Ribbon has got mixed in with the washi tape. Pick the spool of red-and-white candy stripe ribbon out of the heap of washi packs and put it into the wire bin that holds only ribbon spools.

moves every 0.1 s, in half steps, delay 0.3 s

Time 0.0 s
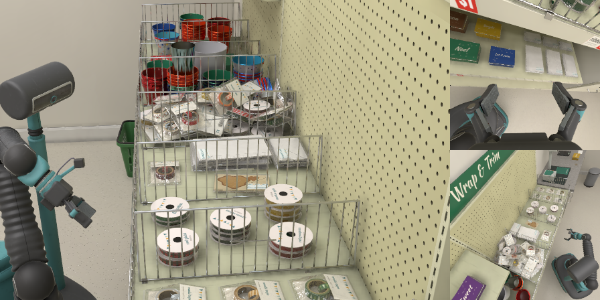C528 R418724581573566485511466407096e334718671

hold
R500496500
R500484500e500484500
R500468500e500466500
R500454500e500454500
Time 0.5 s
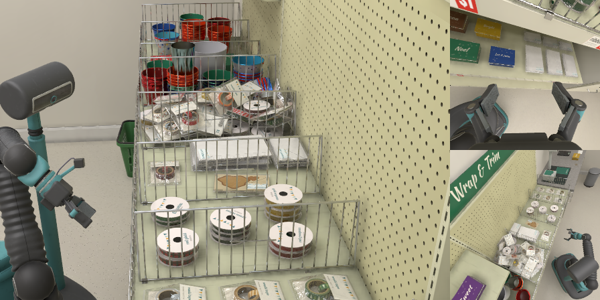C528 R418724581573566485511466407096e334718671

R500446500e500452498
R500446500e500454498
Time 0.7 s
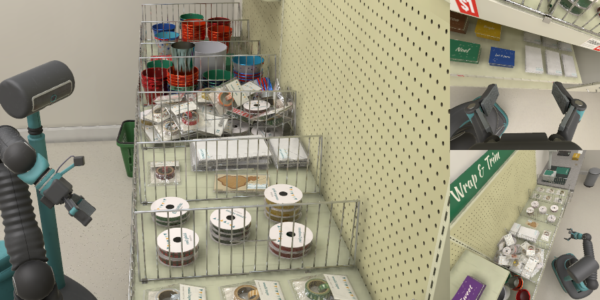C528 R418721581573566485511466407096e334717671

R500452500e500456498
R500458500e500458500
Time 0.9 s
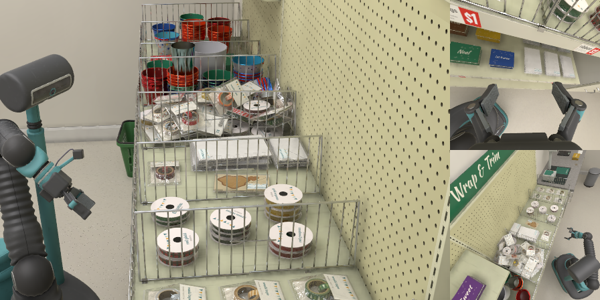C528 R418716581573566485511466407096e334712670

R500460500e500458500
R500460500e500458502
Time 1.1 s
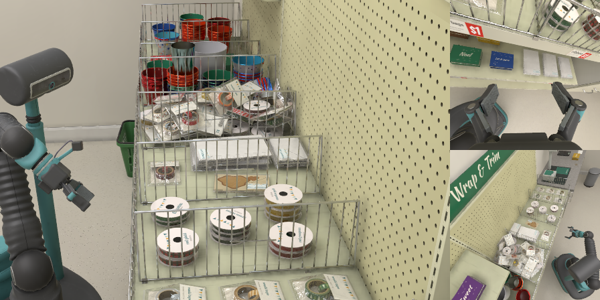C528 R418710581573566485511466407096e334707670

R500462500e500458502
R500474500e499464504
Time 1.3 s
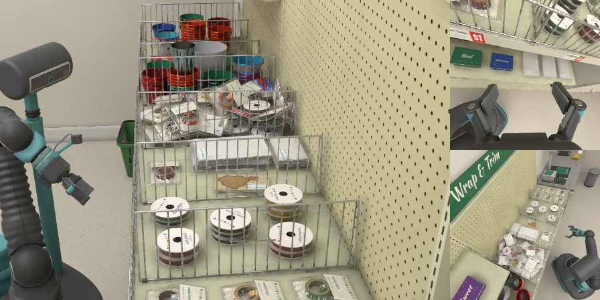C528 R418706581573566485511466407096e334703670

hold
R500498500
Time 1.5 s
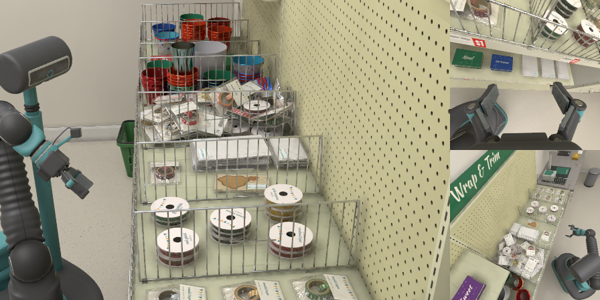C528 R418701581573566485511466407096e334698670

hold
hold
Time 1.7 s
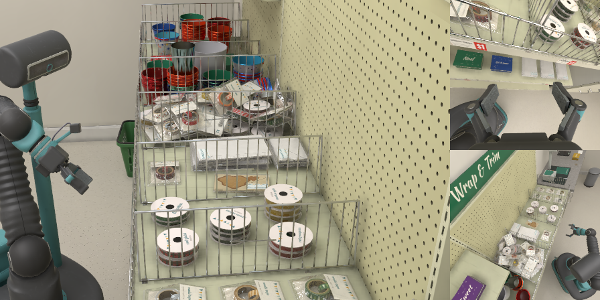C528 R418699581573566485511466407096e334694670

hold
R515482519483482505500
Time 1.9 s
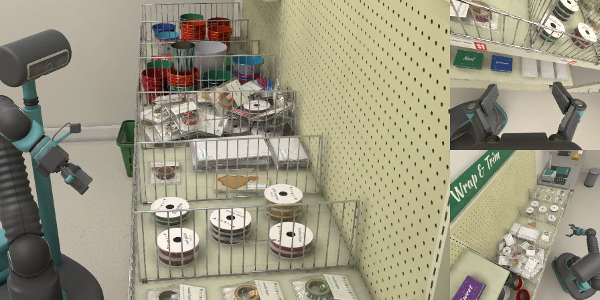C528 R418699581573566485511466407096e334694671

R529464538467466512495
R537452550459456515500
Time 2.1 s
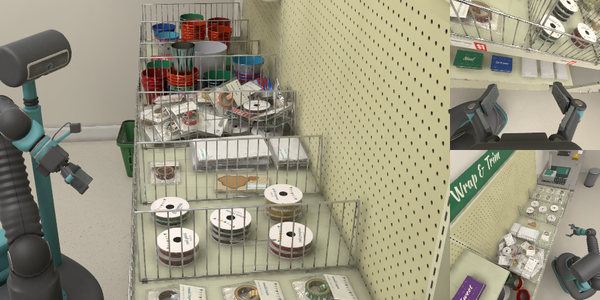C528 R418699581573566485511466407096e334694671

R541452552457452514500
R543452555455450512494
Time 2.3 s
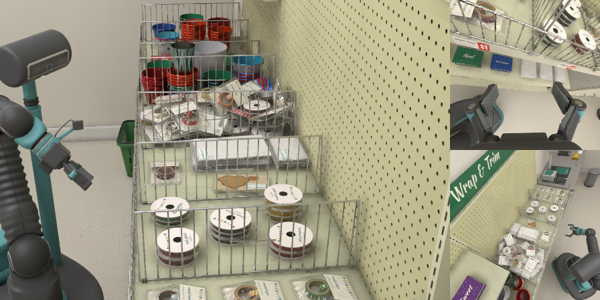C528 R420697584573567485520459411096e332694669

R543450555455450512500
R544448559455446512497
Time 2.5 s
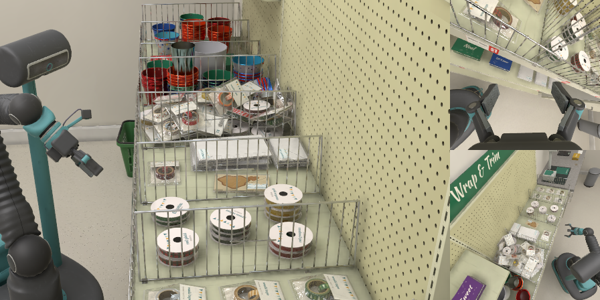C528 R424692589571569486536448423092e323693661

R547448564451442513500
R552444569447436512496
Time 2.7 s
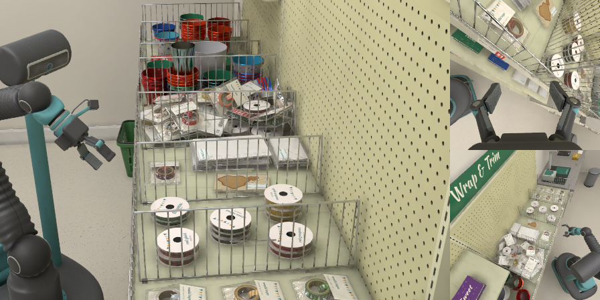C528 R428687595570570487551438441088e317691651

R553442573444430514500
R557442574443428512496
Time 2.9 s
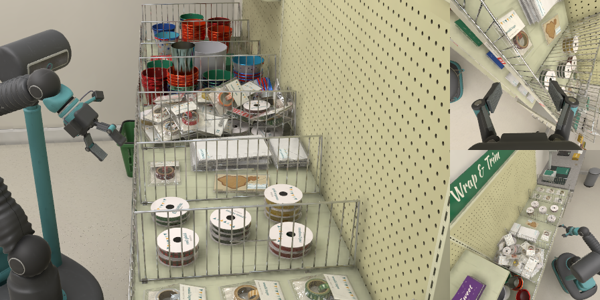C528 R432682599569571489561434457085e315689640

R557444576441426509500
R557444578439422509497
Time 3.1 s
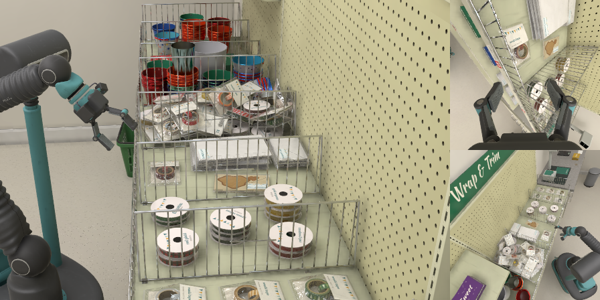C528 R438675608568573490573432494082e318686629

R556446580437420509500
R556448580436420506496
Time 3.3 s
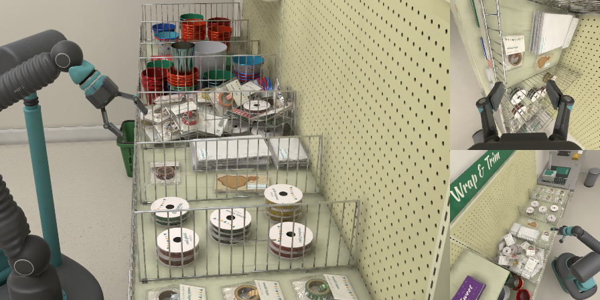C528 R444669616566574492573438528078e326683621

R557454578436420504500
R557462576436420502496
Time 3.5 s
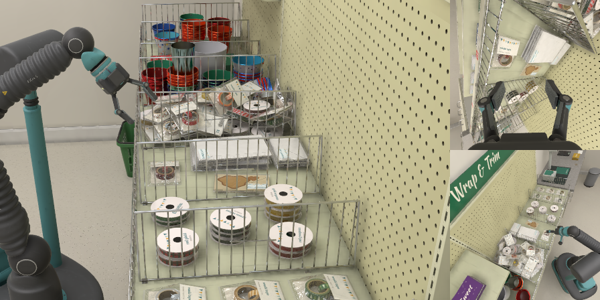C528 R450663624566575494562450560075e335680617

R555472573435418502500
R553478573435418500496
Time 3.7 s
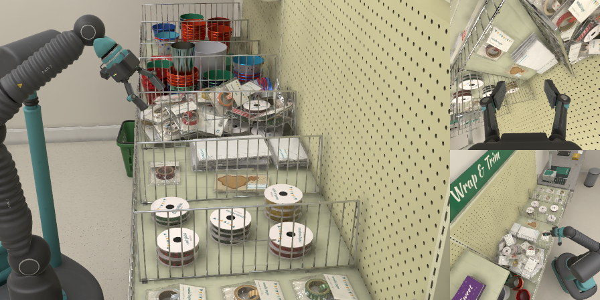C528 R456657633566575495542469585071e346678617

R554486571433420500500
R552494569433420498496
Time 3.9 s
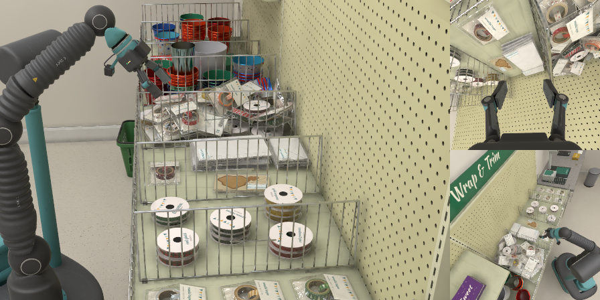C528 R462654641566575496515492599068e356677619

R553502567431422497500
R549506564431422497497
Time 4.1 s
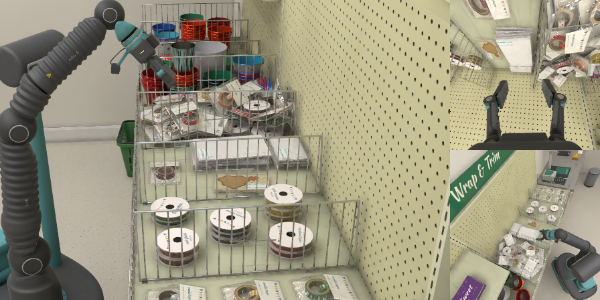C528 R467652649566575498485516598064e365677622

R551512564431422497500
R550516560429422497496
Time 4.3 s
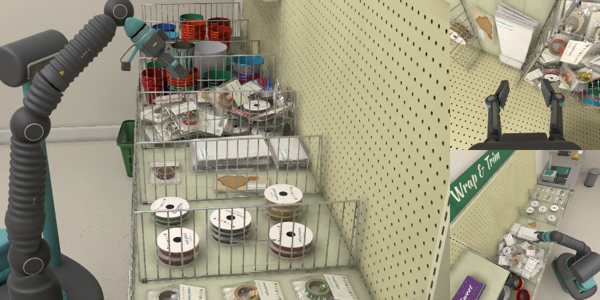C528 R473651656567574499459539583060e373678626

R550522558429422497500
R551528556429422497496
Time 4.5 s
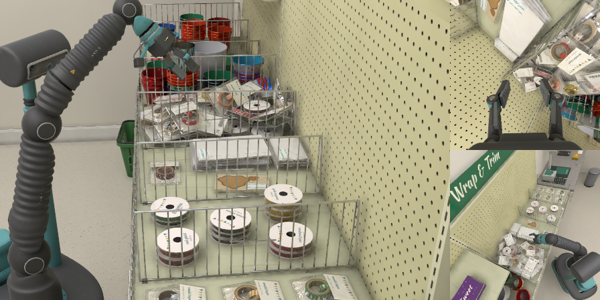C528 R478652663568573499439557556057e379679630

R551532554429424497500
R551536552429424497496
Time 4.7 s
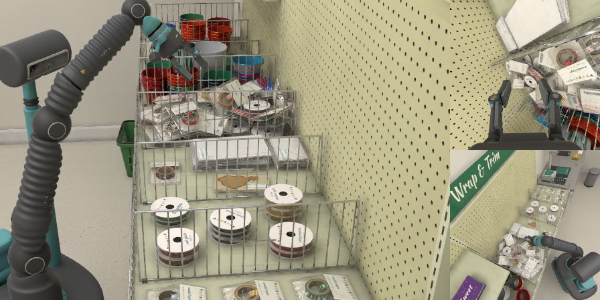C528 R483654669569573500429567521054e385681634

R552542548427424497500
R552546546427422497496
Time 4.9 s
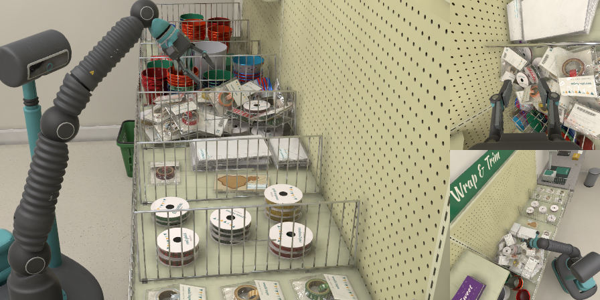C528 R489657675569572501429568483050e389683638

R552550546429422497500
R553554542429424497497
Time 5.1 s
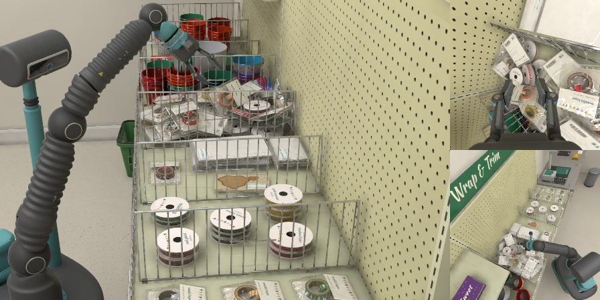C528 R494661681570572501439560448046e393685641

R551554540429426497500
R551554540431428497500
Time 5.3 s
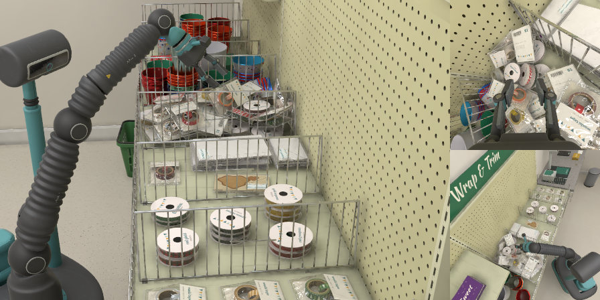C528 R500666686570571502459542419042e396687644

R541542532443440498500
R529530522462458499500
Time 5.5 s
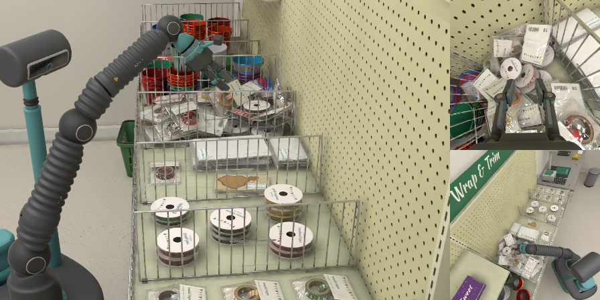C528 R505672690570571502484519403039e399688646

R514514511480476498500
R507506505492490499500
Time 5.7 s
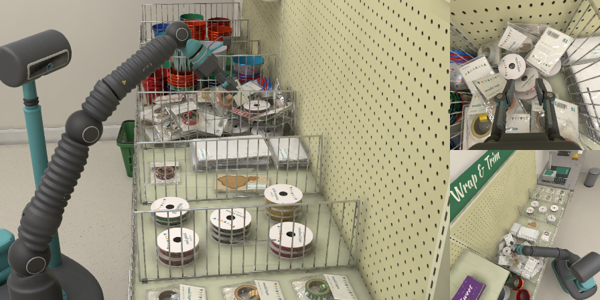C528 R511678694570572503509495401039e403691649

R500500500
R500500500500500500500
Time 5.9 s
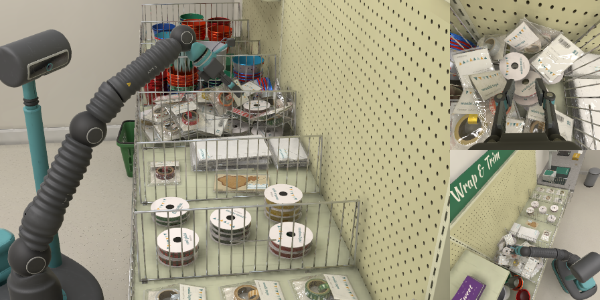C528 R513681696570572503522484404039e405693650

hold
hold
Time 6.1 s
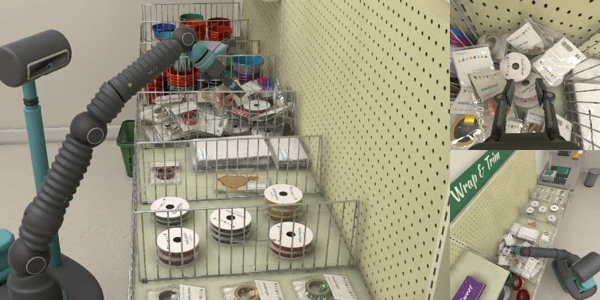C528 R514681697570571504524482405039e406693650

R505516497498498500500
R509532496498496498500
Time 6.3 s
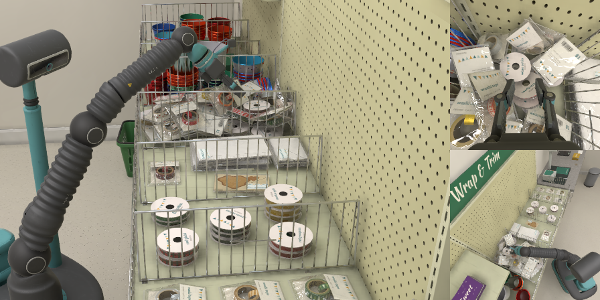C528 R514681697570571504524482405039e406693650

R511538496498496498500
R509534496498498498500
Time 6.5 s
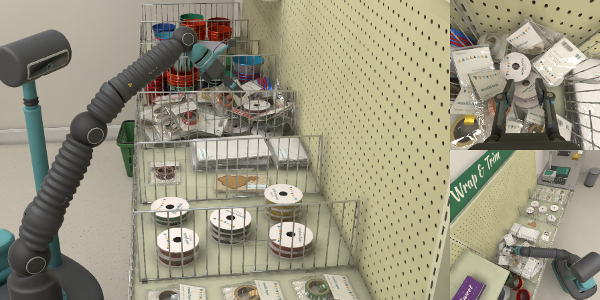C528 R514681697570571504524482405039e406693650

R511532496498498500500
R507522495498498498513
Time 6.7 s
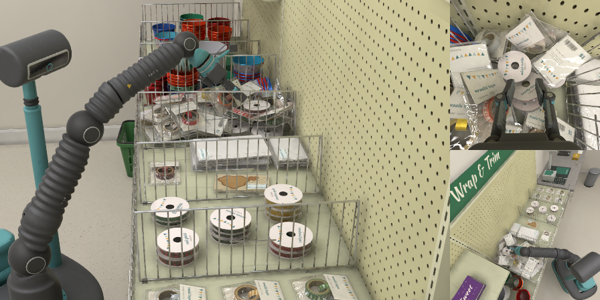C528 R515685696570571504525480405039e404691649

R504512499
hold
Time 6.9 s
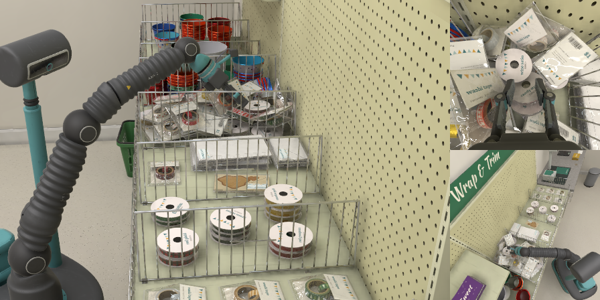C528 R516689696571570504526479406039e402690647

R500500500
hold
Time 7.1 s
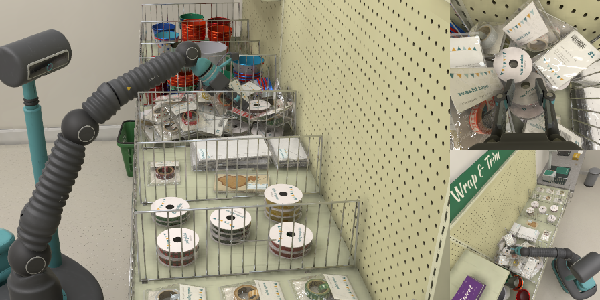C528 R517691696571570504526479406039e401689646

hold
R500500498500500500514
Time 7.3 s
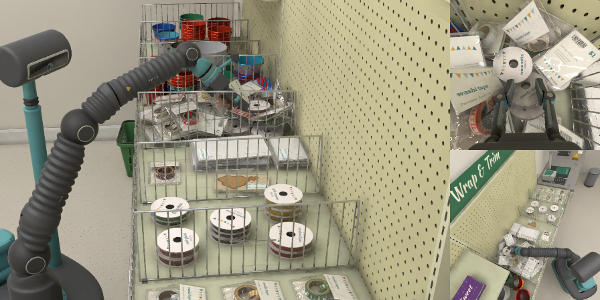C528 R517691696571570504526479406042e401689646

hold
hold
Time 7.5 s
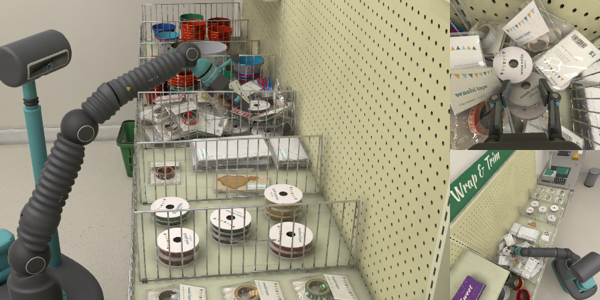C528 R517691696571570504526479406052e401689646

hold
R498498500500500500515
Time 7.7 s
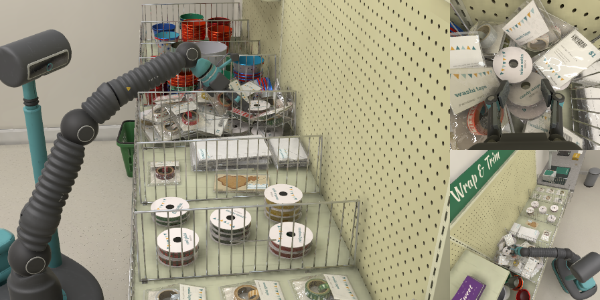C528 R517692696571570504526479406060e401689646

hold
hold
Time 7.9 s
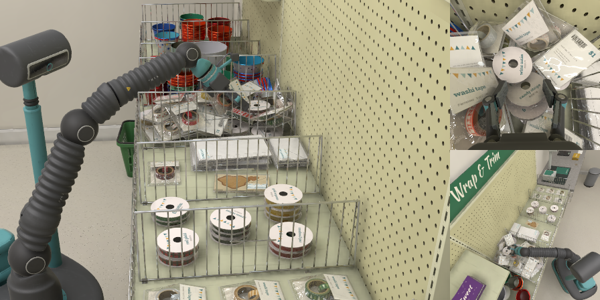C528 R517692695571570504526479406066e401689646

R500500500
R500500500500500500515
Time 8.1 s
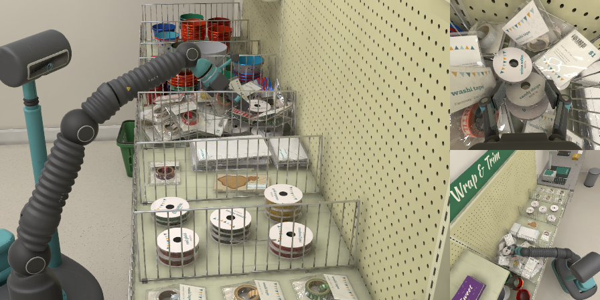C528 R517691695571570504526479406080e401689646

hold
hold
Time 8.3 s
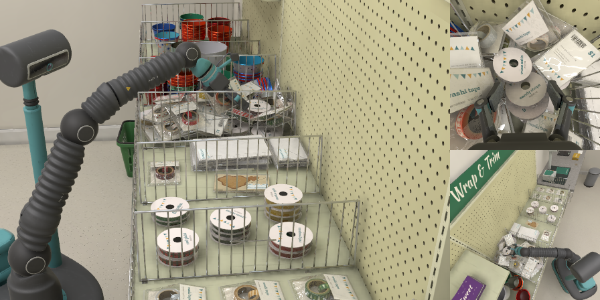C528 R517691695571570504526479406081e400689646

hold
R500500500
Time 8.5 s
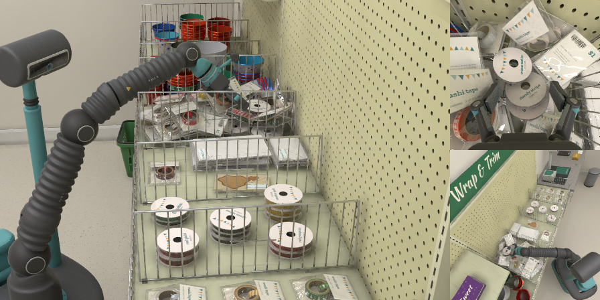C528 R517691695571570504526479406094e401689646

hold
R502502500
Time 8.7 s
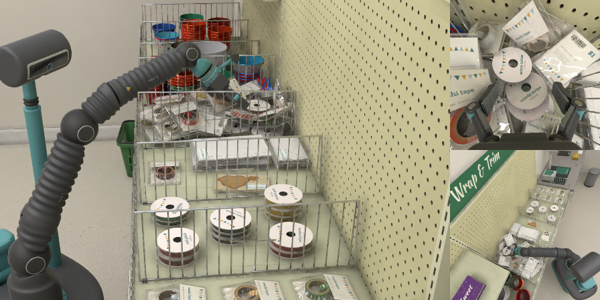C528 R517691695571570504526479406096e401689646

hold
hold
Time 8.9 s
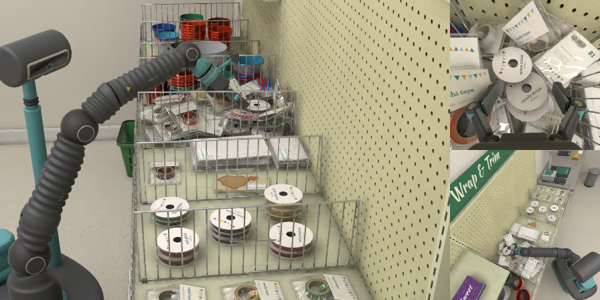C528 R517691696571570504526479406096e401689646

hold
hold
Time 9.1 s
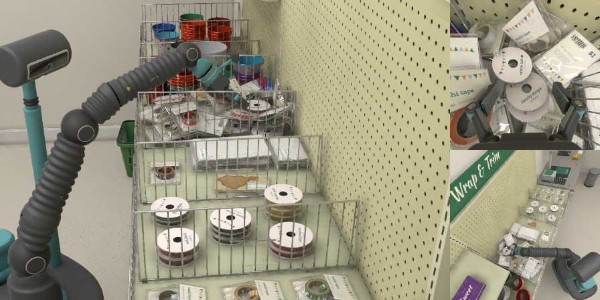C528 R517692696571570504526479406096e401689646

hold
hold
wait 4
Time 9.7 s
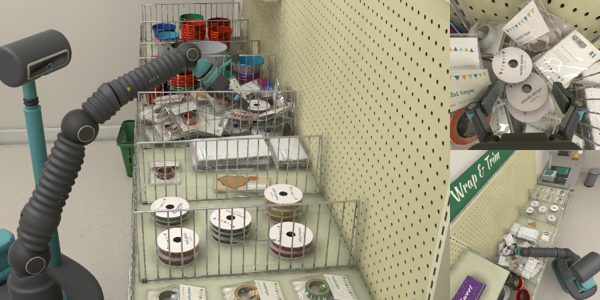C528 R517692696571570504526479406096e401689646

hold
hold
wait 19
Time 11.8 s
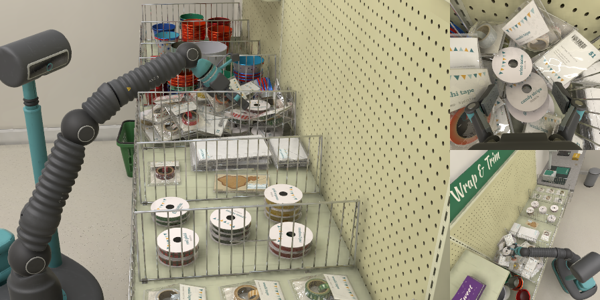C528 R517692696571570504526479406096e401689646

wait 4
R503510496506502491500
R505518493512502480500
R504520491515504476500
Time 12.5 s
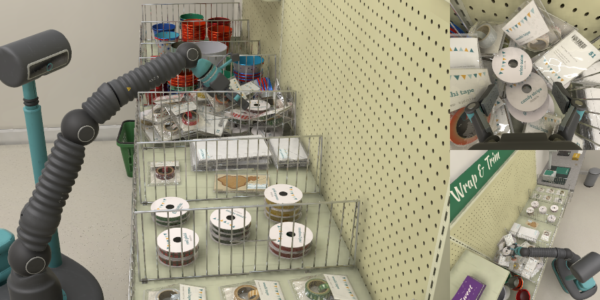C528 R517692696571570504526479406096e401689646

R501520492512502478500
R501514496509502485500
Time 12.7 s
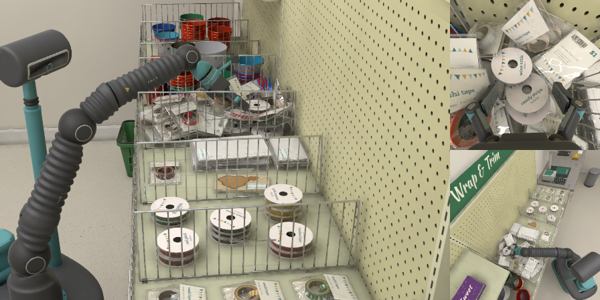C528 R518693696573568505525479406096e399688645

hold
R500502500500500498500
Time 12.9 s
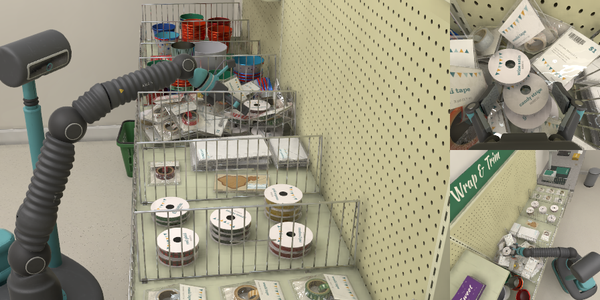C528 R518695694580560508522483404096e394685641

hold
R500500500500500500485
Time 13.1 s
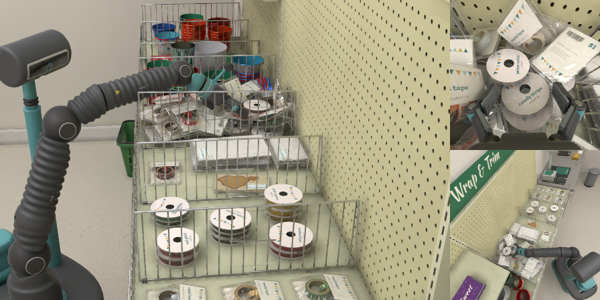C528 R518697694582556509521485403096e390683639

hold
hold
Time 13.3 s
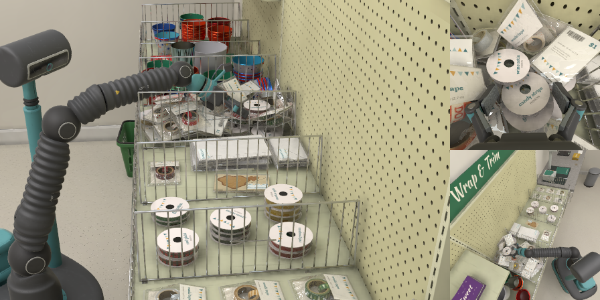C528 R518697694583555509521485403096e390683639

hold
hold
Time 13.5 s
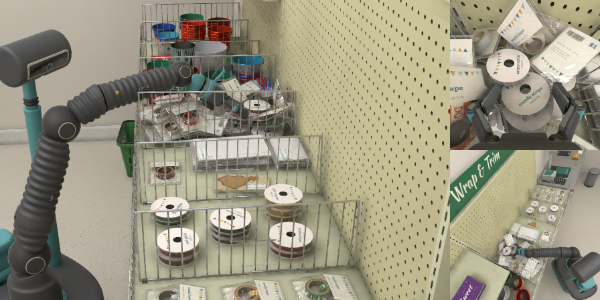C528 R518697694583556509521485403096e390683639

hold
hold
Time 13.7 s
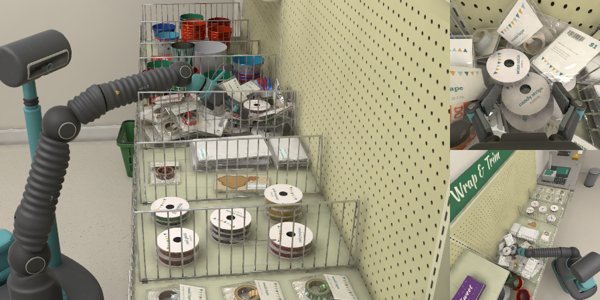C528 R518697694583556509521485403094e390683639

hold
R500500498500500500492
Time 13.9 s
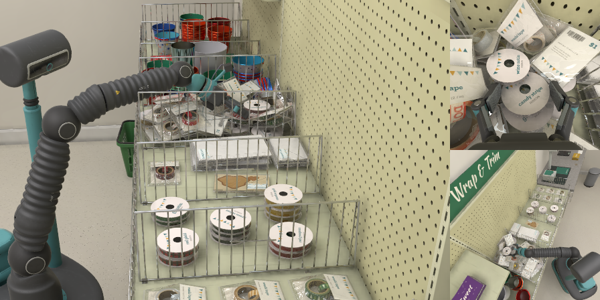C528 R518697694583556509521485403086e390683639

hold
hold
hold
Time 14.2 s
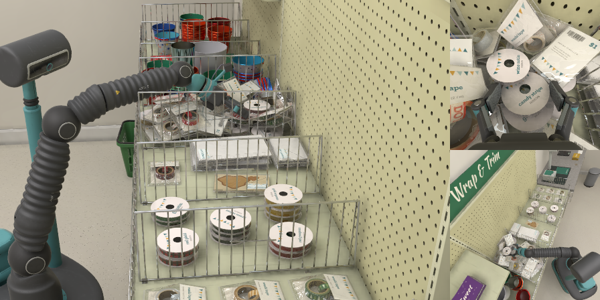C528 R518697694583556509521485403086e390683639

hold
hold
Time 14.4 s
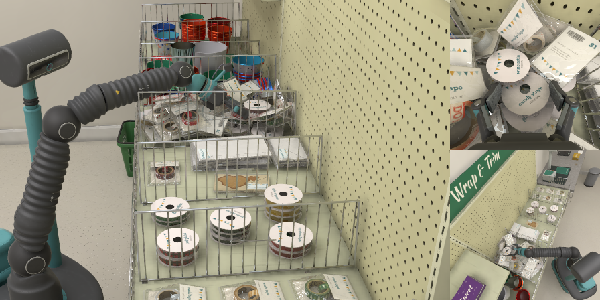C528 R519697694583556509521485403086e390683639

hold
hold
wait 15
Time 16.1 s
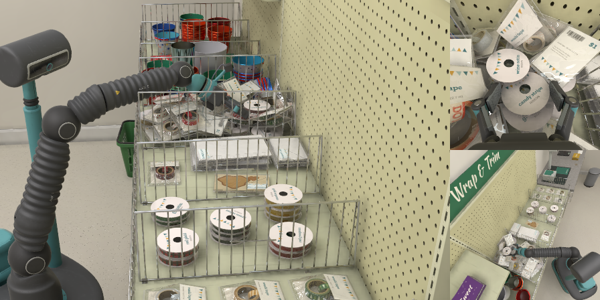C528 R519697694583556509521485403086e390683639

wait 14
R500496500493500507500
R502492502485500515500
R502490502480500519500
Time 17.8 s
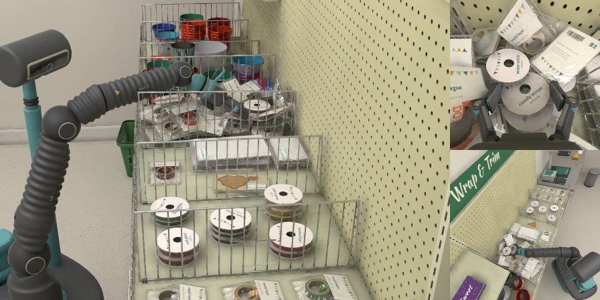C528 R519697694583556509521485403086e390683639

R502490502480500519500
R500488500483500517500
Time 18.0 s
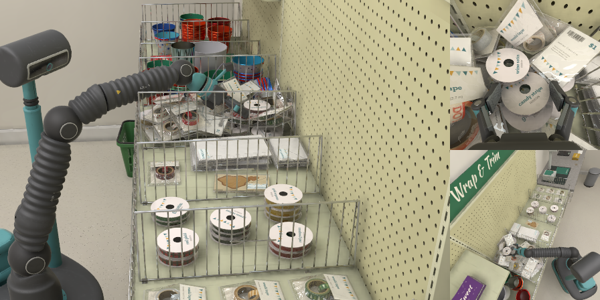C528 R519696694581559507521482404086e391684639

R496488497485500515500
R485482485490500510500
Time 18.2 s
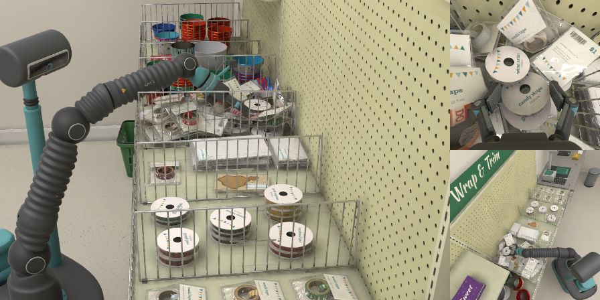C528 R519695694576564503523477405086e395686643

R472476474
R465468467
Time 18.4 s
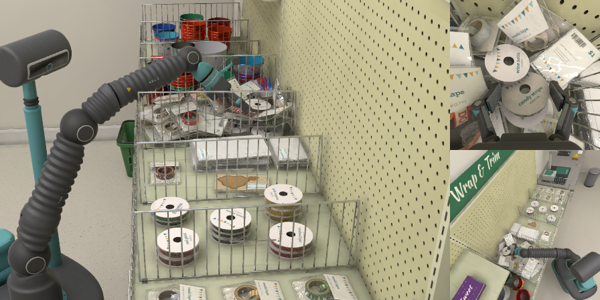C528 R519694694572569499525472407086e400689646

R467466467
R472452476503504496500
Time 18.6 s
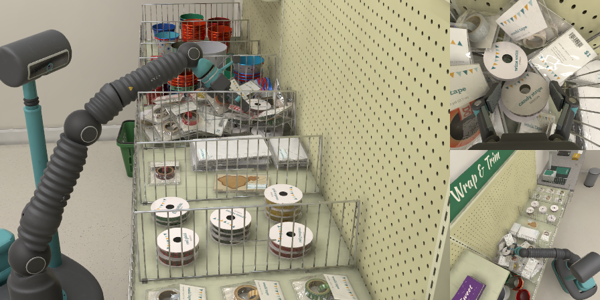C528 R517692692570571496525470408086e402690647

R476438485507506493500
R481438494507508493500
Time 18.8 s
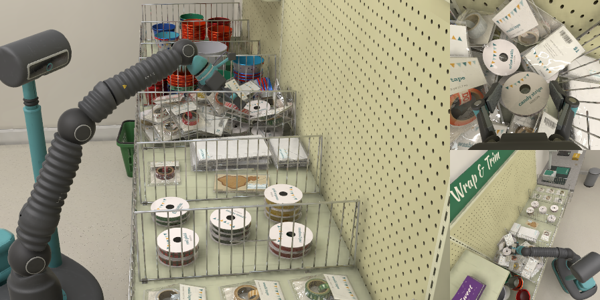C528 R513689689570571497526470408086e399688645

R488448498505506495500
R494470501503504496500
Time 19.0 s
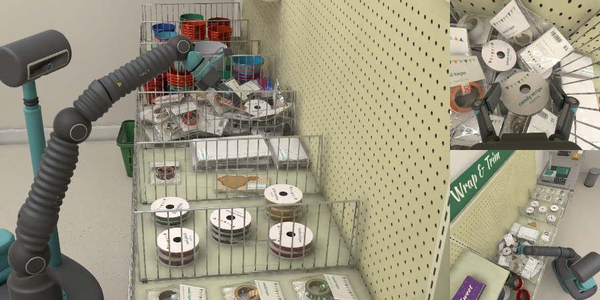C528 R510683687571570496524471407086e396686643

hold
hold
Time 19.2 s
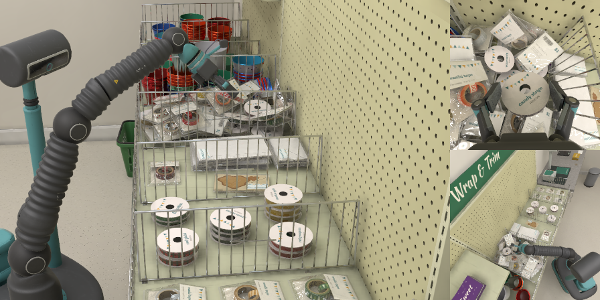C528 R508677686573569497520474406086e396686643

hold
hold
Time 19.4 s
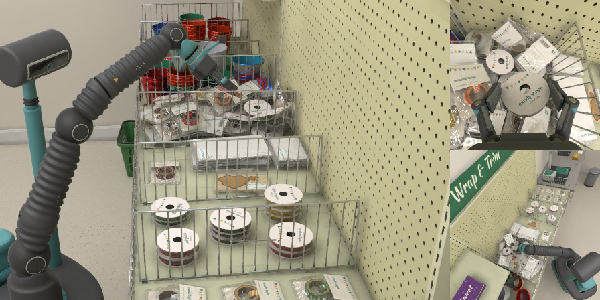C528 R508675686573568496519474405086e397687644

R478480486502504498500
R456458473506508499500
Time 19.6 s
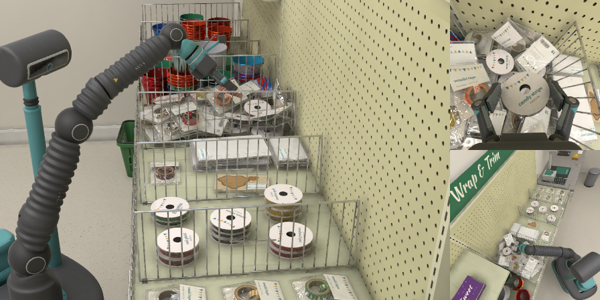C528 R508675686573568496519474405086e397687644

R434438461508510500500
R428436458508512501500
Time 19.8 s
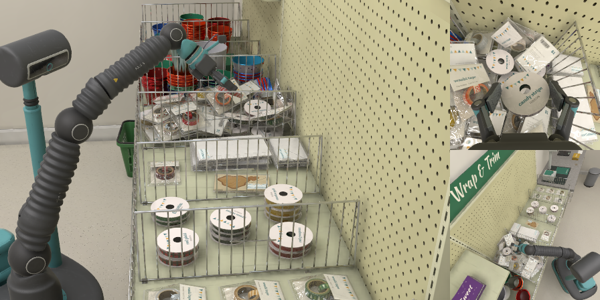C528 R508674686573568496519474405086e397687644

R422432451508514500500
R425436445508516500500
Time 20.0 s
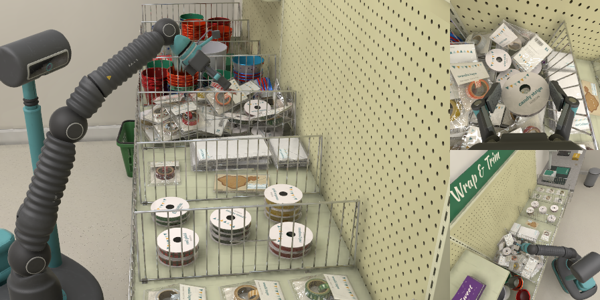C528 R502669683574567496515477404086e394685642

R429440432508518501500
R435448421507518503500
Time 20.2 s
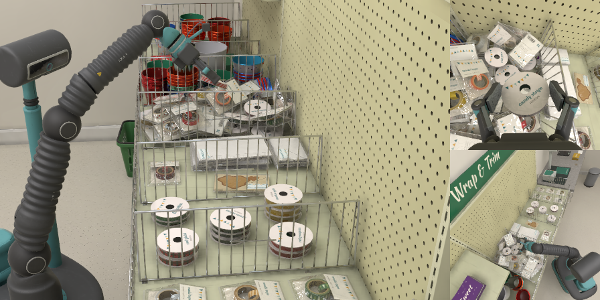C528 R494662678573568494511480403086e390684640

R446462408509520504500
R456472400509520504500
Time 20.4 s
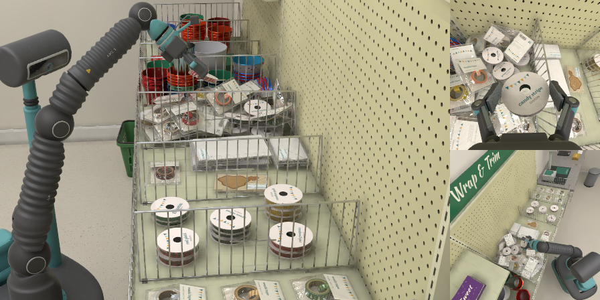C528 R486655672573568492505483402086e386682638

R469484393507522505500
R476492390505522505500
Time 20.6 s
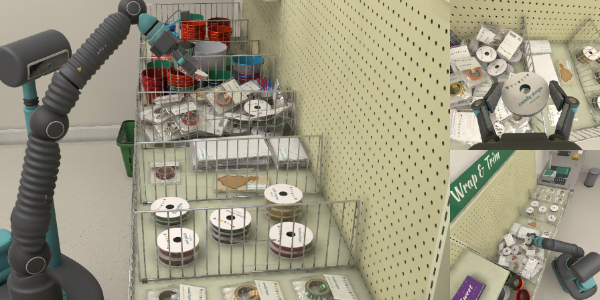C528 R480650663572569490499486401086e383681635

R483496387505522505500
R485496385505522505500
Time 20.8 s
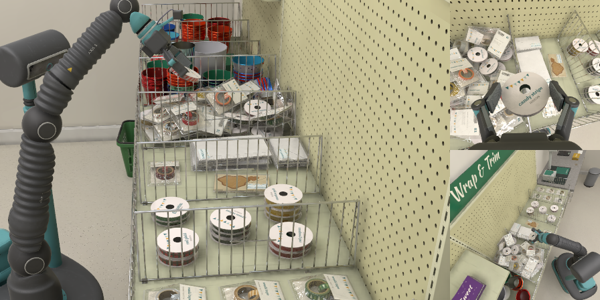C528 R476648652570570487492490401086e379679631

R493500387503522505500
R495500385504522503500
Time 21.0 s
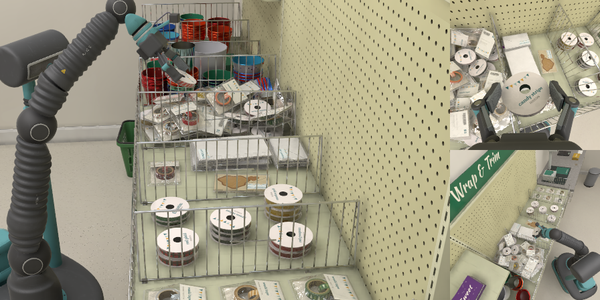C528 R473647640568572483484491402086e377679627

R499500384502522502500
R503500385502522502500
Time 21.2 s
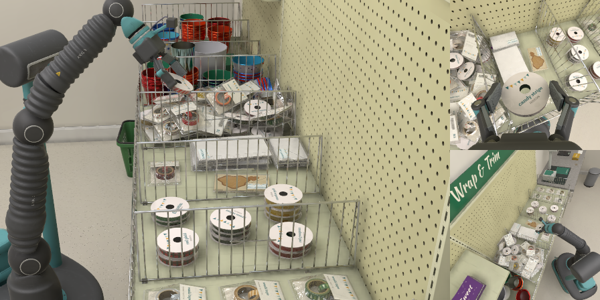C528 R472647631565573481479493403086e375678625

R507504387502522500500
R507508385502522500500
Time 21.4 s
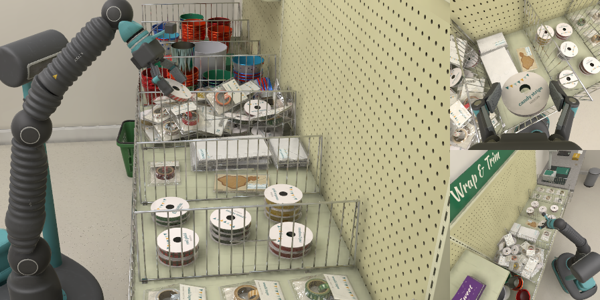C528 R472647616562574476470495405086e375678623

R507512385500522500500
R509518386500522500500
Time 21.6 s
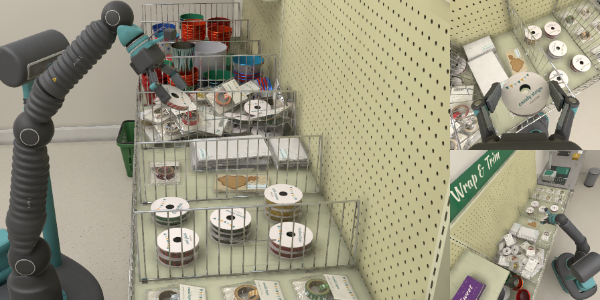C528 R472647604560575472462495407086e376678621

R509522388500522498500
R511528388500522498500
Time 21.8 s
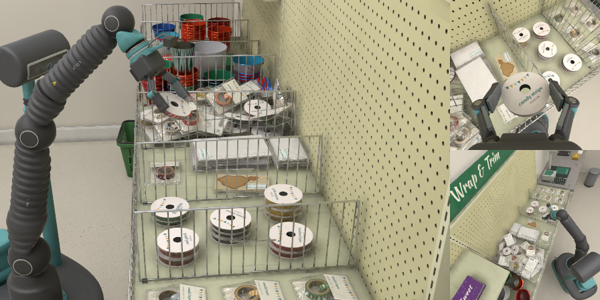C528 R473648592557576468455496411086e378679619

R512536392500524498500
R512540394500524498500
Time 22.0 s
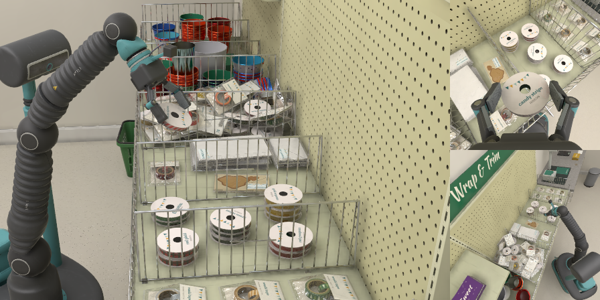C528 R473650580555576464448497414086e380679616

R511546396498522498500
R513554399499522496500
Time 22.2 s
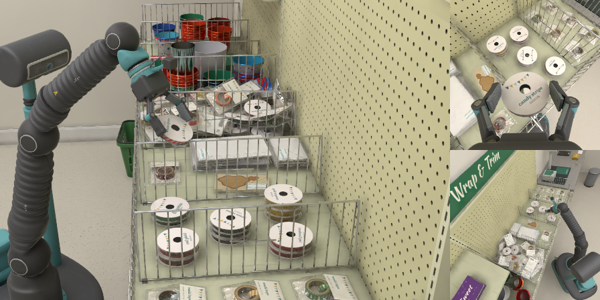C528 R475653569552575460442498419086e381680613

R512560403497522493500
R509564406497522493500
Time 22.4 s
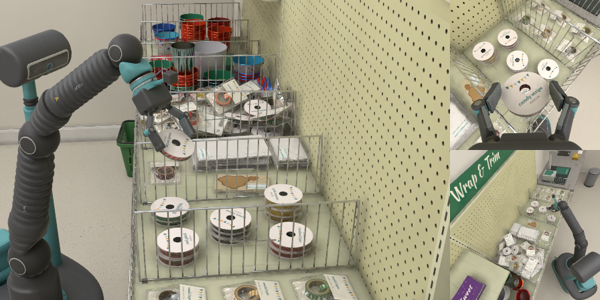C528 R475657558549575456435498424086e382680611

R509568410496522491500
R508572416496520491500
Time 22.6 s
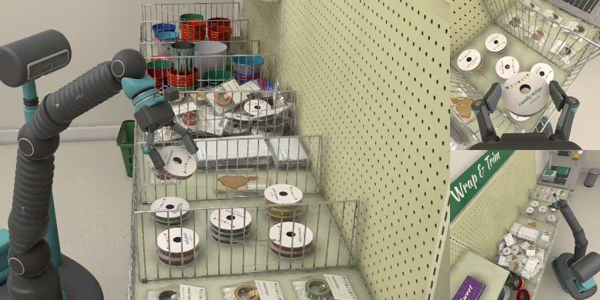C528 R477663547547574452429500429086e382680609

R506576436498516491500
R506576456497512493500
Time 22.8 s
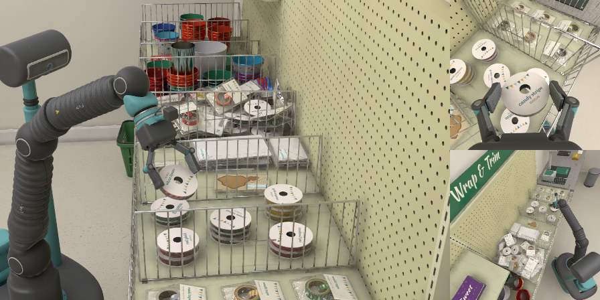C528 R478670537545573448424501435086e382680608

R504564480
R501552496
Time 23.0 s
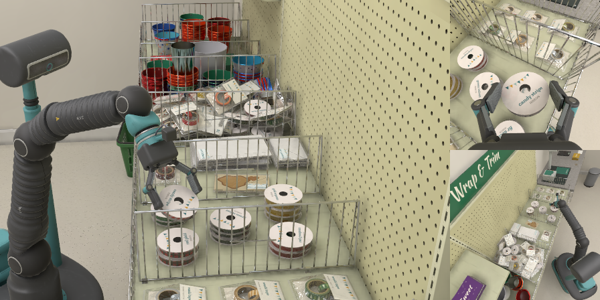C528 R478678528543571444420502441086e381680607

R499536504
R499526506
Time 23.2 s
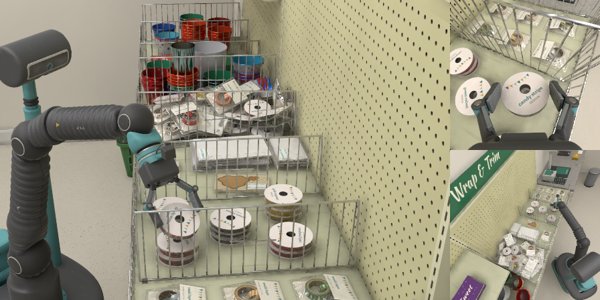C528 R479686524543569442417504444086e379680608

R497520506
R497520506
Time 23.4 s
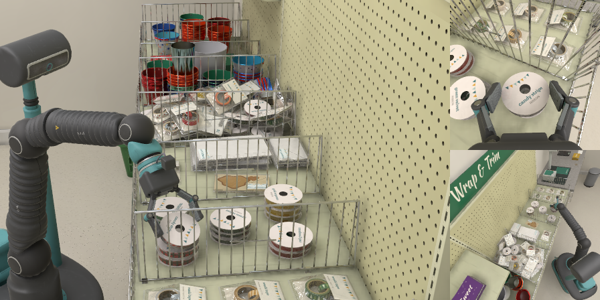C528 R478691524543569442417504444086e377679609

hold
R500504502
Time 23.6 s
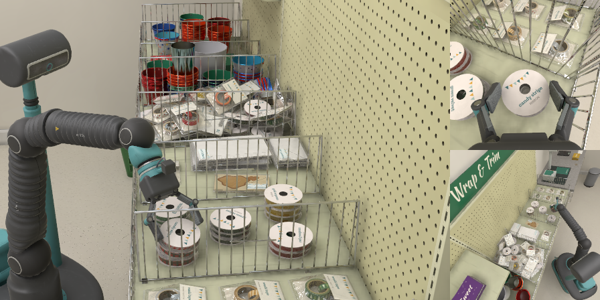C528 R478693525543569442417504444086e376679610

hold
hold
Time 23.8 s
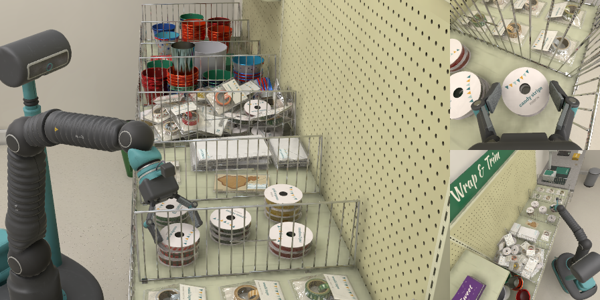C528 R478695525543569442417504444086e375679610

R500502500502500500510
hold
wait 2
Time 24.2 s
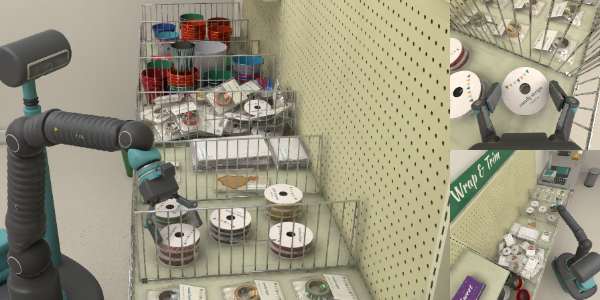C528 R478695526543569442417504444086e375679610

hold
hold
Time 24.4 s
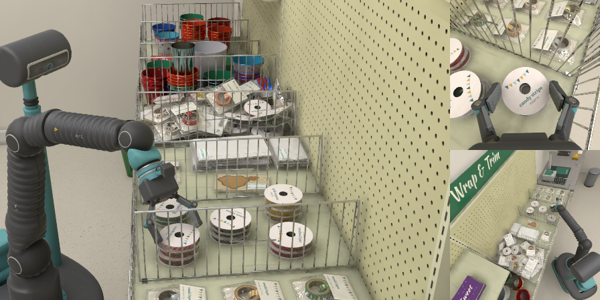C528 R478695526543569442417504444086e375679610

R498488502
R495464505
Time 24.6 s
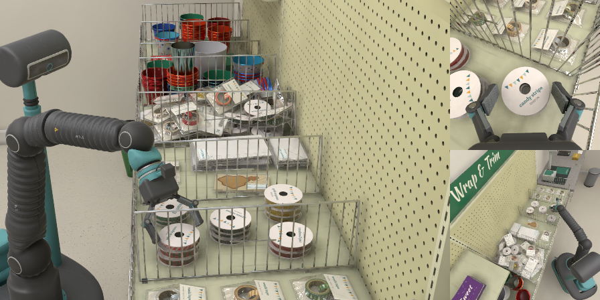C528 R478695526543570442417504444096e375679610

R489438514
R483422525
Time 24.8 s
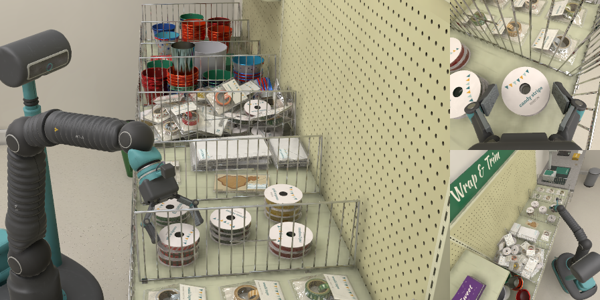C528 R478695526543570442417504444096e375679610

R475410534
R470406539
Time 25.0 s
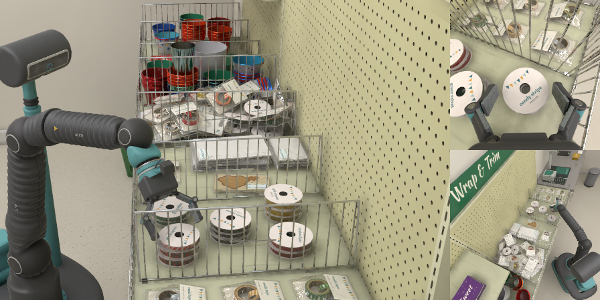C528 R477692526543570442417504444096e375679610

R473412538
R478426532
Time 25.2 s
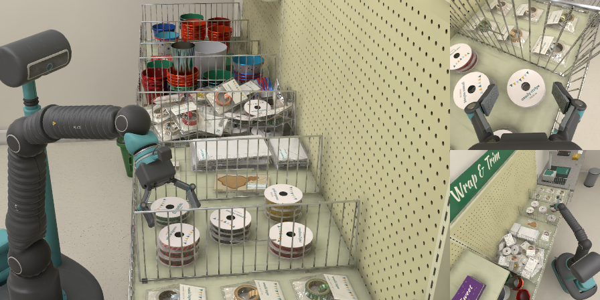C528 R476684529543570442417504444096e375679610

R484450521
R492476511
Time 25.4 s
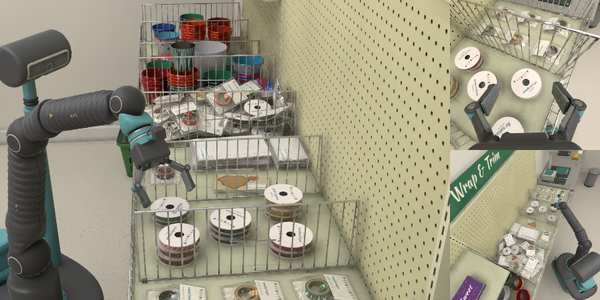C528 R473674533543570442417504444096e375679611

hold
hold
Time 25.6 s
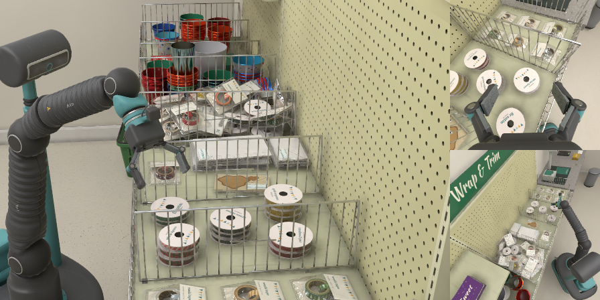C528 R470665536543570442417504444096e376679610

hold
hold
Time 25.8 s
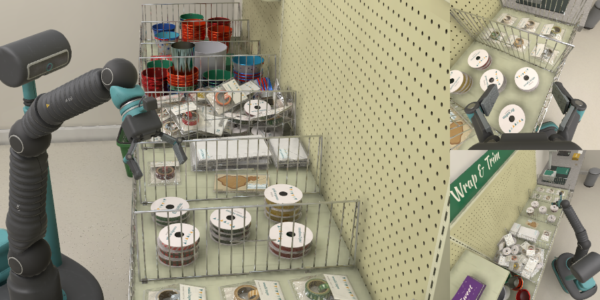C528 R469662538543570442417504444096e377679610

hold
hold
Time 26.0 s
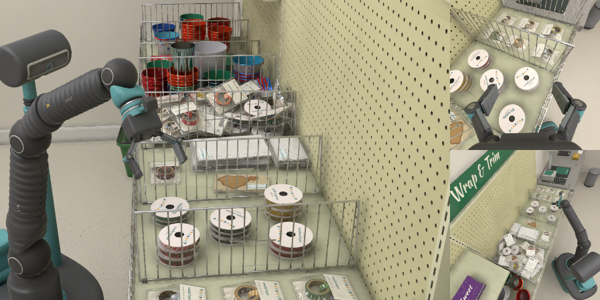C528 R469662538543570442417504444096e377679610

hold
hold
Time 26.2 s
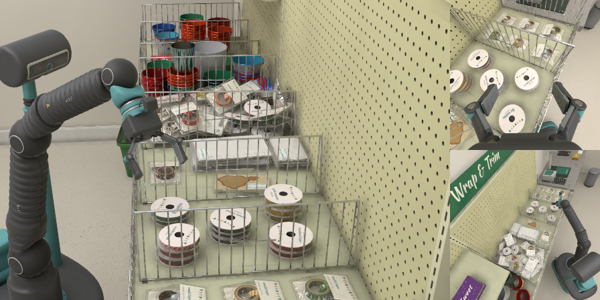C528 R469662538543570442417504444096e377679610

hold
hold
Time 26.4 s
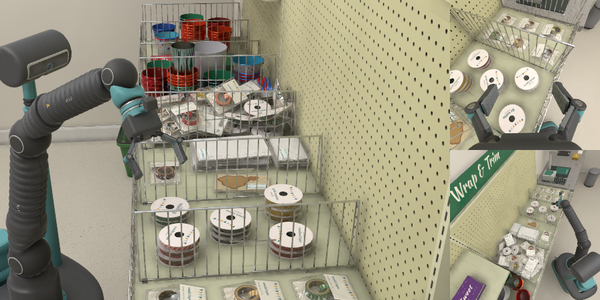C528 R469662538543570442417504444096e377679610

hold
hold
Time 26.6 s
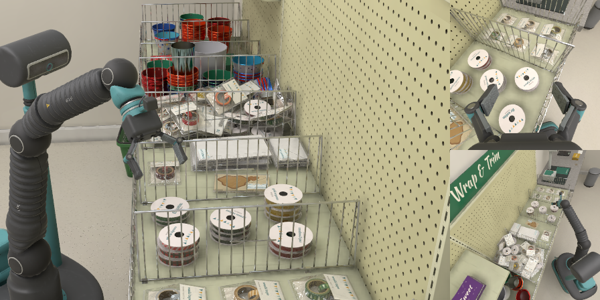C528 R469662538543570442417504444096e377679610

done
